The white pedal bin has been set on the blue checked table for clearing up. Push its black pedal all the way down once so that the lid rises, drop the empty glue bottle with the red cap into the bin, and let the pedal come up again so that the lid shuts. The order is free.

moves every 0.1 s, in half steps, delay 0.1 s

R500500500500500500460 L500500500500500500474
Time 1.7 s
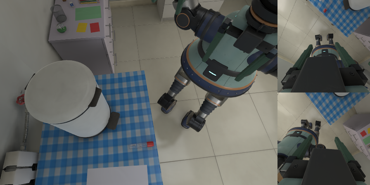C566 R523584362501600501422500563079e527559424 L555584303500600500422500562080e620553311

R493514501499502502460e486510507 L497512497499502502500
R481538505498504504460 L493528491498506506500e519496480
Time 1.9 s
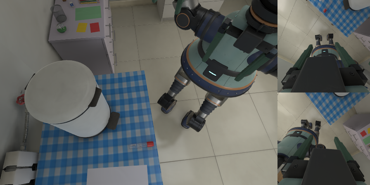C566 R523586363500600501422500563066e526559425 L555585303500600500422500563071e620553310

R466562508496506505460 L487544486494510508500e526500463
R455580509495508507460 L486554481493512510500e527504453
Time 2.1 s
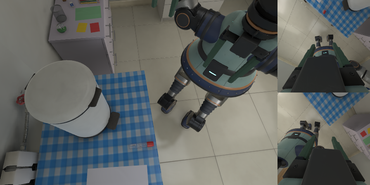C566 R519592363498600499424499565048e523563428 L554589301497600498425499566054e623553307

R450590511494510508460 L483560480495512513500e527508446
R450592511493512510460 L481564479495514513500e522514442
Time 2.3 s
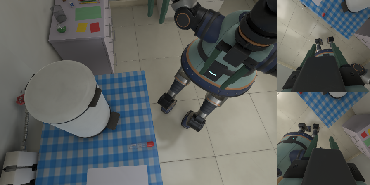C566 R514602365495600498426498567030e519568432 L552596299492600496428497569054e626553301

R450590511493512510500 L481568477492514514500e520514448
R449592513494510508500 L481570477492516514500e520512458
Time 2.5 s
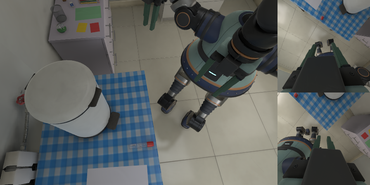C566 R509612366491600495429497571012e515574436 L550603296486599493432495573054e628555295

R448592515494510508500 L481568479492516514500e518510468
R446590514494510508500 L481568479494514515500e514512473
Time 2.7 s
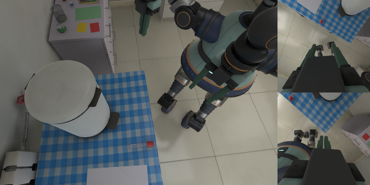C566 R503622368488599494432496573000e510583440 L547611294481598492437494577054e630556291

R446590514494510508500 L481568477494514515500e512512472
R447588517493512510500e458620517 L482568475492514514500e506512474
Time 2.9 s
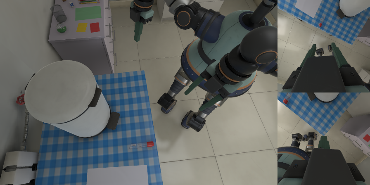C566 R497632369485599492435496576000e506593442 L545618292475596491442493581054e631558288

R454576515494510508500e467614510 L484558480493512512500e504510480
R468554508498506506500e490562509 L488542488496510509500
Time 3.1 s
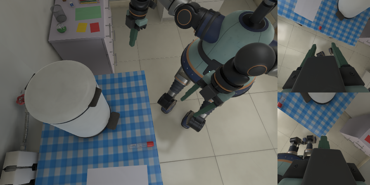C566 R492641370482598490438497578000e502607444 L543625290470595489446492584054e631559286

R478540506500504506500e516504520 L491528490497508507500
R479538509500506506500e530476528 L494528489496506505500
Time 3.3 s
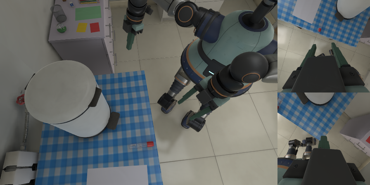C566 R490646371479597490439495579000e503608445 L542628288467594489449492586054e631560284

R476540510498506504500 L493528491496506505500
R468556508496506505500 L488542486496508509500
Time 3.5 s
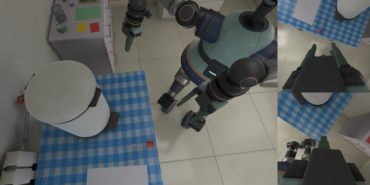C566 R487650372478597489441495580000e506605448 L541632288465593489451492587054e631560284

R458578506494508508500 L483558480495512513500
R453590498494510508500 L481568477492514514500
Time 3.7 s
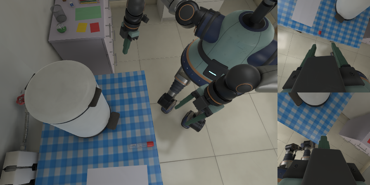C566 R483658372475596488443495582000e509602450 L540638285460591489455492589054e630562281

R456594486494512508500 L481568477492514514500
R462590467493512510500 L481568479492514514500
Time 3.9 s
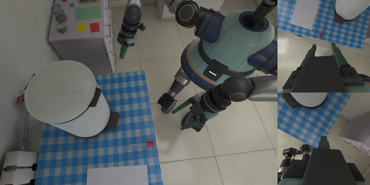C566 R478669371471595487447495585000e508603449 L537645283455588488461492592054e629564279

R471582446493512510500 L481568479492516514500e480524481
R481570427493512510500 L481568479492516514500e482536471
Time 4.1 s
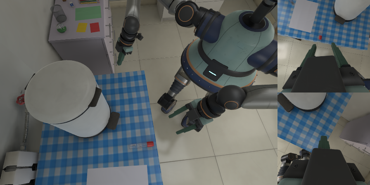C566 R475677366467593487451495587000e502611444 L535652281449585488467493594054e627566277

R492554412493512510500 L481568477492516514500e484546461
R497534403493512510500 L484562480492516514500e489554454
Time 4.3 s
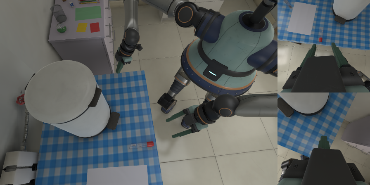C566 R474684356463592486455495589000e495625436 L533660278444582489473494596054e625572273

R503522399493512510500e467608397 L485556485492516514500e499566445
R508514395493510510500 L484552487492516514500e506578444
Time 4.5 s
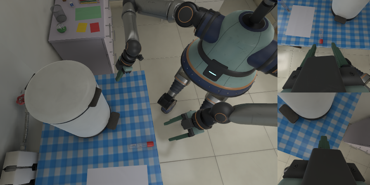C566 R474686346459590486459496591000e491637425 L531666277440579490479495598054e624579267

R510508394493510510500 L485550485492514514500e509582447
R511506396492510508500 L484552487493510510500e503580458
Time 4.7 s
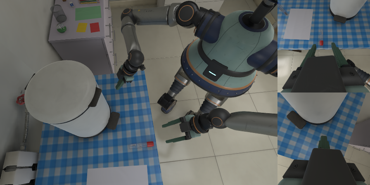C566 R475687334455588485462496593000e490645413 L530672275435576492484497599054e625587262

R511504396492510508500e502538388 L483558489496508509500e495574470
R511506396494512508500e500510392 L482560490498506506500e489566480
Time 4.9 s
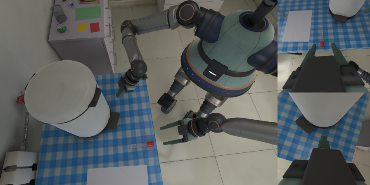C566 R476688322452586485466498594000e490650400 L528678274433573492487498599054e624596258

R511506396493510510500e500486396 L482558492498504504500e487562486
R501514409493508510500e502476414 L482554497498504504500e488566486
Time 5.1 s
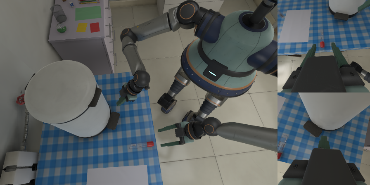C566 R477688311448584486471498596000e490649388 L526685273432573493489499599054e623602257

R487526427495506507500e505484437 L486550498498504504500e496568490
R477534456495504502500e505498467 L487542499497502503500e497558492
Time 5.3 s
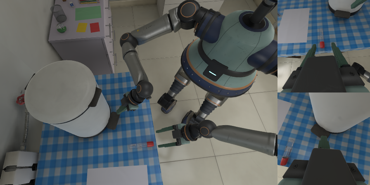C566 R476691303445582486473499596000e490647381 L524690273431572494490499600054e622610255

R472536484 L489534500497502503500
R480524500 L493520501
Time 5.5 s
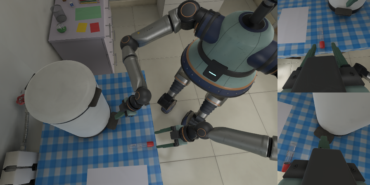C566 R473695301445582485474500597000e491647380 L523694273430571493491500600054e622614255

R493510501500500500500 L498508499
hold
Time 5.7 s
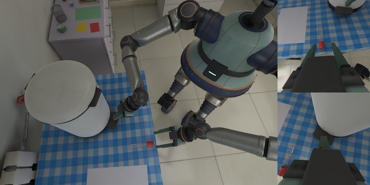C566 R472696301445582485474500597000e491648380 L523695273430571493491500600054e621616255

R500500500
hold
L493510495
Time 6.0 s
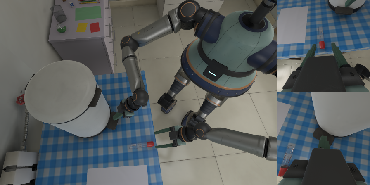C566 R472696301445582485474500597000e491648380 L523695273430571493491500600054e621616255

L487522490
Re500498500 L479536487502498501500e487538505
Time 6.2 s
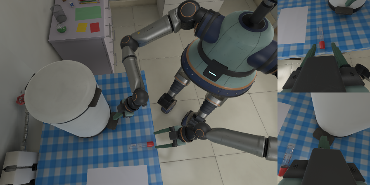C566 R472696301445582485474500597000e491648380 L522697272430571493491500600054e620617256

L476546485e484552506
L481550490500498500500e488550508
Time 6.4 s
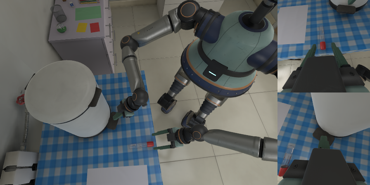C566 R472696301445582485474500597000e491648380 L519701270430571493490499599054e618623256

L487546495
L492536499
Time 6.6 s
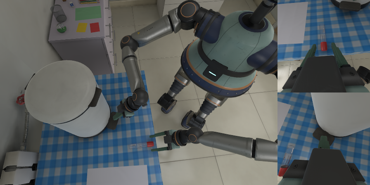C566 R472696301445582485474500597000e491647380 L517706269430571493490500599054e617627257

L496528498
L498514499
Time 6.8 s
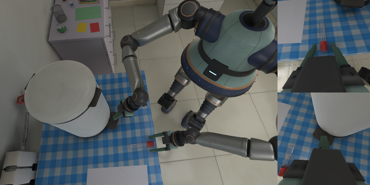C566 R472696301445582485474500597000e491647380 L517710269430571493490500599054e616630258

hold
L500500500
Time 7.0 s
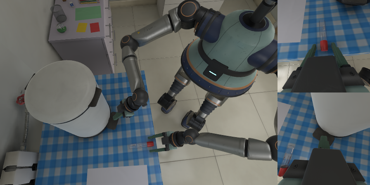C566 R472696301445582485474500597000e491647380 L516712269430571493489500599054e616630258

L500500500500500500466
hold
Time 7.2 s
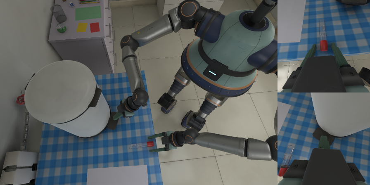C566 R472696301445582485474500597000e491647380 L516711269430571493489500599054e616630258

hold
hold
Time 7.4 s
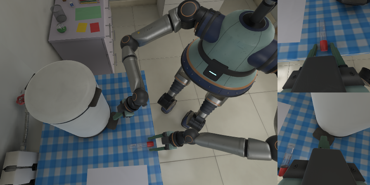C566 R472696301445582485474500597000e491647380 L516711269430571493489500599037e616631258

hold
hold
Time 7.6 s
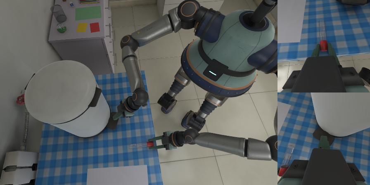C566 R472696301445582485474500597000e491647380 L516711269430571493489500599027e616631258

hold
hold
R494510498500498500500 L503476499501502503490
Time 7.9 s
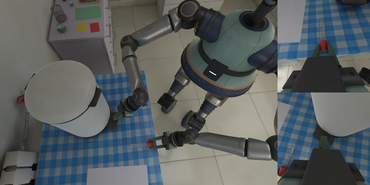C566 R472696301445582485474500597000e491647380 L516711269430571493489500599026e616631258

R489520495500496500500 L507450499500502506500
R491524496500496500500 L509424499501502509500
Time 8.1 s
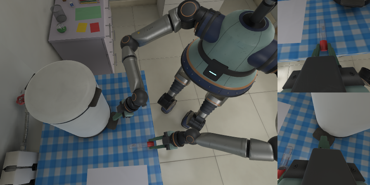C566 R470698300445582484473500596000e491648380 L517706269428569493490500600026e619628257

R497524497 L509404504500504511500
R501526498 L502396512500504511500
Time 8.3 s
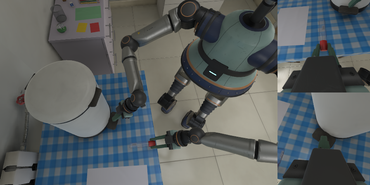C566 R470701300445582484472500596000e491648380 L518696269425566494491499600026e623623255

R502528501 L493396521499504513500
R499526502 L482400532500506515500
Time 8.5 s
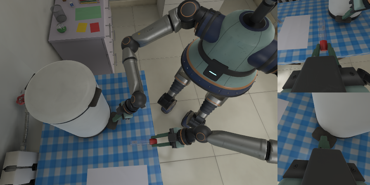C566 R470702300445582484472500596000e492649380 L518685271422563495493499600026e625617254

R499536502 L473404538500508520500
R499548502 L467406542500506520500e498472504
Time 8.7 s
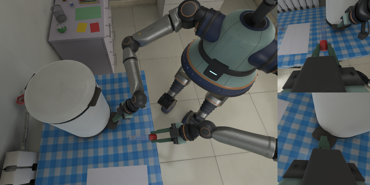C566 R470703300444581483472501596000e492650380 L515674276418557497496499600026e626614254

R499556502 L466408540500506515500e491466507
R499554502 L464406544501506513500e485466509
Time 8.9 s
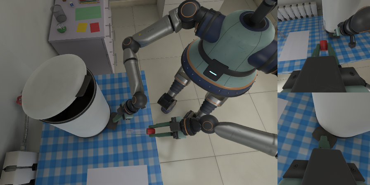C566 R470706300444581483472501596000e492651380 L512663281414552499498499600026e625611254

R499548502 L465410542501506513500e485470509
R499538502 L467408542500504515500e485470511
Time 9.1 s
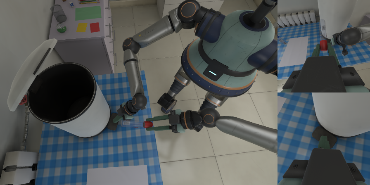C566 R470709300444581483472500596000e493652380 L509653285412547501500499600026e624607255

L467406542500504515500e484468513
L469408543500506515500e482462516
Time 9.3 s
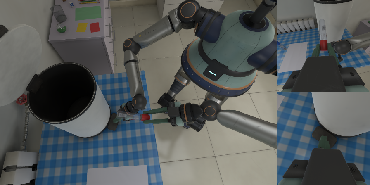C566 R470710300444581483472500596000e493652380 L506643290409542502502499600026e622604257

L468410541500506515500e481462518
L468414539501504513500e480470517
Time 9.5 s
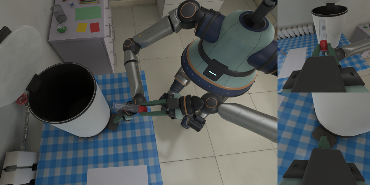C566 R470710300444581483472500596000e493652380 L503633295407537504504499600026e620599259

L472422536500504511500
L478438527500504511500
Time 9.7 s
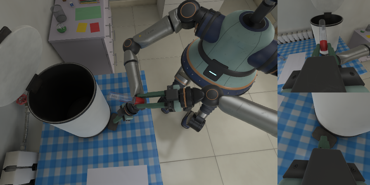C566 R470710300444581483472500596000e493652380 L500624299406533506505499600026e617596261

L483454519501502509500
L490478509
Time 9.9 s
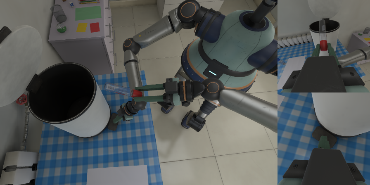C566 R470710300444581483472500596000e493652380 L498618302405529506506499600026e616595262

hold
L496502498500502500500
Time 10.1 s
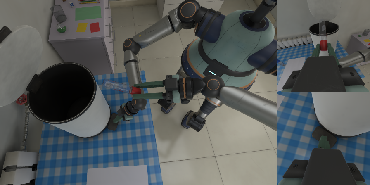C566 R470710300444581483472500596000e493652380 L498617302405529506506499600026e616594262

hold
hold
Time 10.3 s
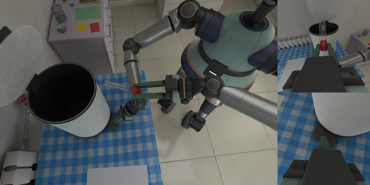C566 R470710300444581483472500596000e493652380 L498617303405529507507499600026e616594262

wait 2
L495504496
hold
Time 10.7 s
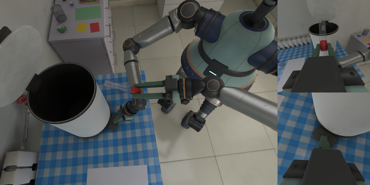C566 R470710300444581483472500596000e493652380 L498617302405529507507499600026e616594262

L494504498
hold
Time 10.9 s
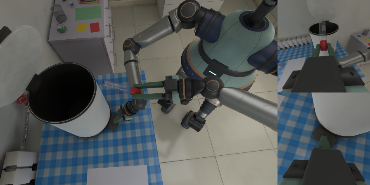C566 R470710300444581483472500596000e493652380 L498618302405529507507499600026e616595262

hold
hold
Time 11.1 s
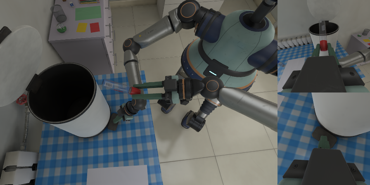C566 R470710300444581483472500596000e493652380 L497618302405529507507499600026e616595262

hold
Le499522493
Le495544487
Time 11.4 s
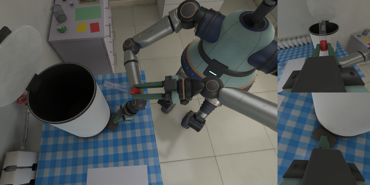C566 R470710300444581483472500596000e493652380 L498618302405529507507499600026e616596262

L497502497e492552488
L492500499e491546492
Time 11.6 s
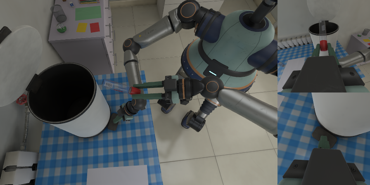C566 R470710300444581483472500596000e493652380 L498618302405529507507499600026e615602260

L469502502501500503500e474532506
L442502504500500504500e457516521
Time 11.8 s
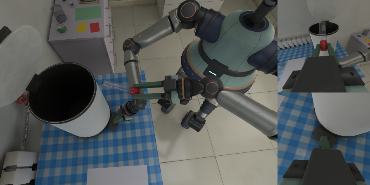C566 R470710300444581483472500596000e493652380 L495617302404529507507499600026e612605261

L414504507500502504500e440512535
L397504508500502506500e427510549
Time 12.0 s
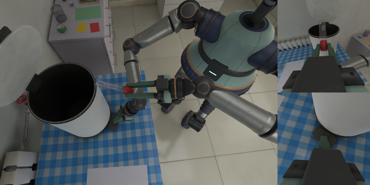C566 R470710300444581483472500596000e493652380 L486618303404527508508499600026e606606265

L390502508500502506500
L390502508500502506500
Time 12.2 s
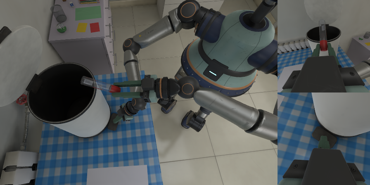C566 R470710300444581483472500596000e493652380 L475618304404525509509499600026e598607271

L397502508500502506500
L410502508500500506500
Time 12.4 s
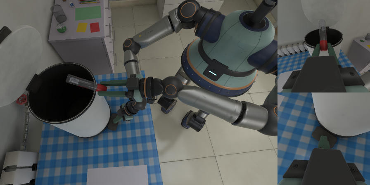C566 R470710300444581483472500596000e493652380 L464619306403523510510500600026e590606280

L427498504500500506500
L448496500500500504526
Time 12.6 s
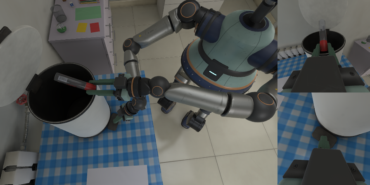C566 R470710300444581483472500596000e493652380 L456619307403522510510500599026e584606289

L471496496
hold
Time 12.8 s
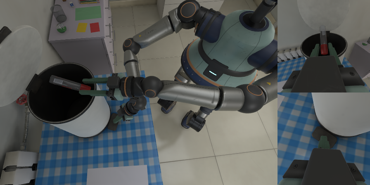C566 R470710300444581483472500596000e493652380 L453618307403521510510500599041e582608293

hold
L496502498
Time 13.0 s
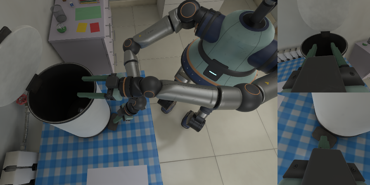C566 R470710300444581483472500596000e493652380 L453618307403521510510500599052e582608293

hold
hold
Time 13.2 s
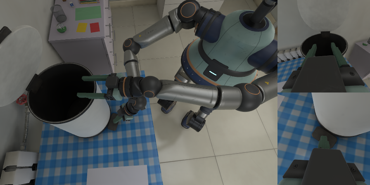C566 R470710300444581483472500596000e493652380 L453618307403521510510500599052e582608293

hold
L519502495500500500528e520484469
R500516500 L542502494e536480441
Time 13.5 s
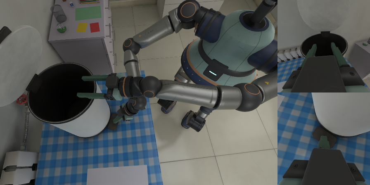C566 R470710300444581483472500596000e493652380 L453618307403521510510500599052e583607291

R502506501 L562500492501500498500e550496423
R502494501 L576496495
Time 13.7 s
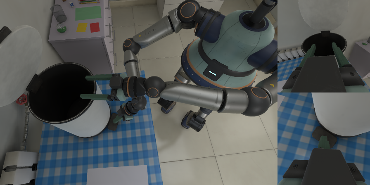C566 R470710300444581484472500596000e493652380 L459618306403521510510500600068e588606283

R502484501 L584490492
R500476500 L587486493
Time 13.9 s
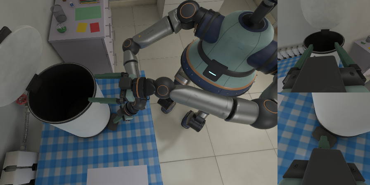C566 R470709300445582484472500596000e492652380 L467617305403521509510500600080e595608274

R497476501 L583488494
R497478501 L575492493
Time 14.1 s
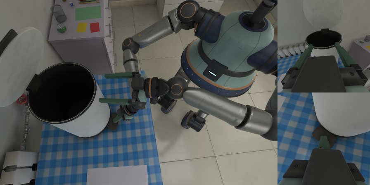C566 R470706300445582484472500596000e492650380 L477615304403520509509500600080e601608268

R500478500 L561494493
R500476500500500500540 L547496496
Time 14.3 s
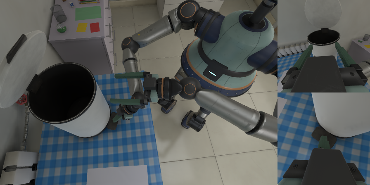C566 R470704300445582484472500596000e492649380 L485614303403520509509500600080e607608264

R506470500500500500540 L529498499
R514464502500500500540
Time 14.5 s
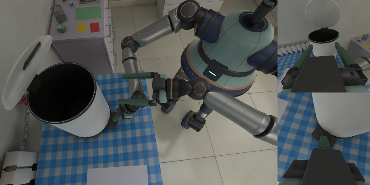C566 R470701300445582484472500596008e491648380 L489613303403520509510500600080e609608262

R532454502500500500540
R552446505500500500540
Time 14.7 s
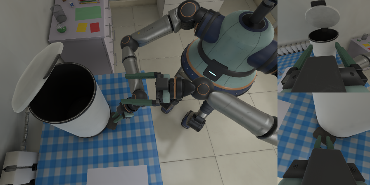C566 R472697300445582484472500596026e490647380 L490613303403520509510500600080e609608262

R566446504500500500540e496476483
R566456504500500500540e494464478
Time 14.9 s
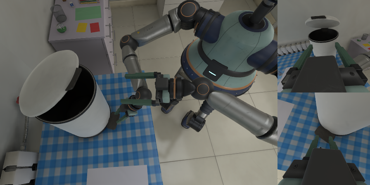C566 R479690301445582483472500596044e490644378 L490613303403520509510500600080e609608262

R554468505e494460478 L501502498
R542476505e494466482
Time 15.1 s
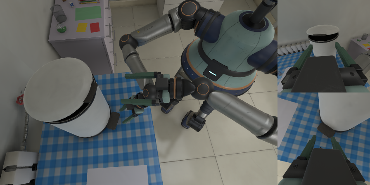C566 R486686301445582483471500596062e489640376 L490613303403521509510500600080e609608262

R525486502e496476490 L500500500
R510496502e500492496
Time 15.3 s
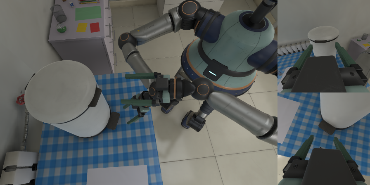C566 R489683302445582483472500596079e489637375 L490614303403521510510500600080e610608262

hold
hold
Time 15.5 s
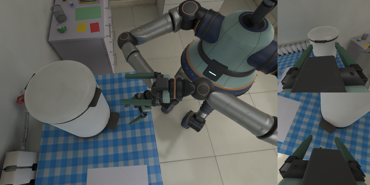C566 R490683302445582484472500596079e489637375 L490613303403521509510500600080e609608262

hold
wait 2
L502498501
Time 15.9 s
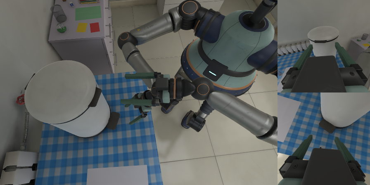C566 R490683302445582484472500596079e489637375 L490613303403521509510500600080e609608262

L504498502
hold
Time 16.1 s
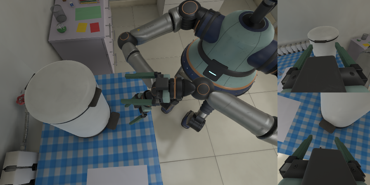C566 R490683302445582484472500596079e489637375 L490613303403521509510500600080e610608262

L500500500
hold
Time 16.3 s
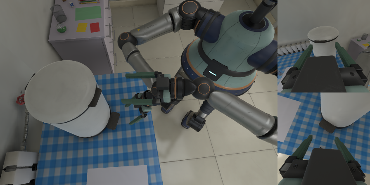C566 R490683302445582484472500596079e489637375 L490613303403521509510500600080e610608262

hold
hold
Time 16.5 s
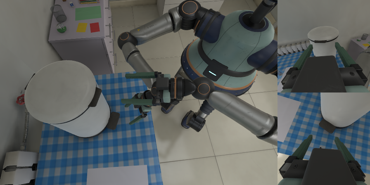C566 R490683302445582484472500596079e489637375 L490613303403521509510500600080e610608262

hold
hold
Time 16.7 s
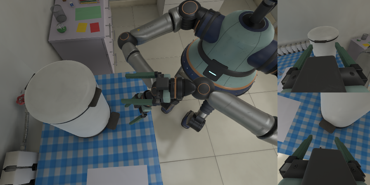C566 R490683302445582484472500596079e489637375 L490613303403521509510500600080e610608262

hold
hold
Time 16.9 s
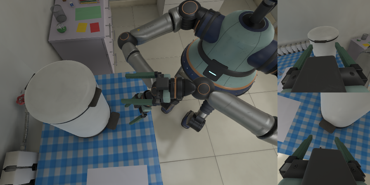C566 R490683302445582484472500596079e489637375 L490613303403521509510500600080e610608262

done
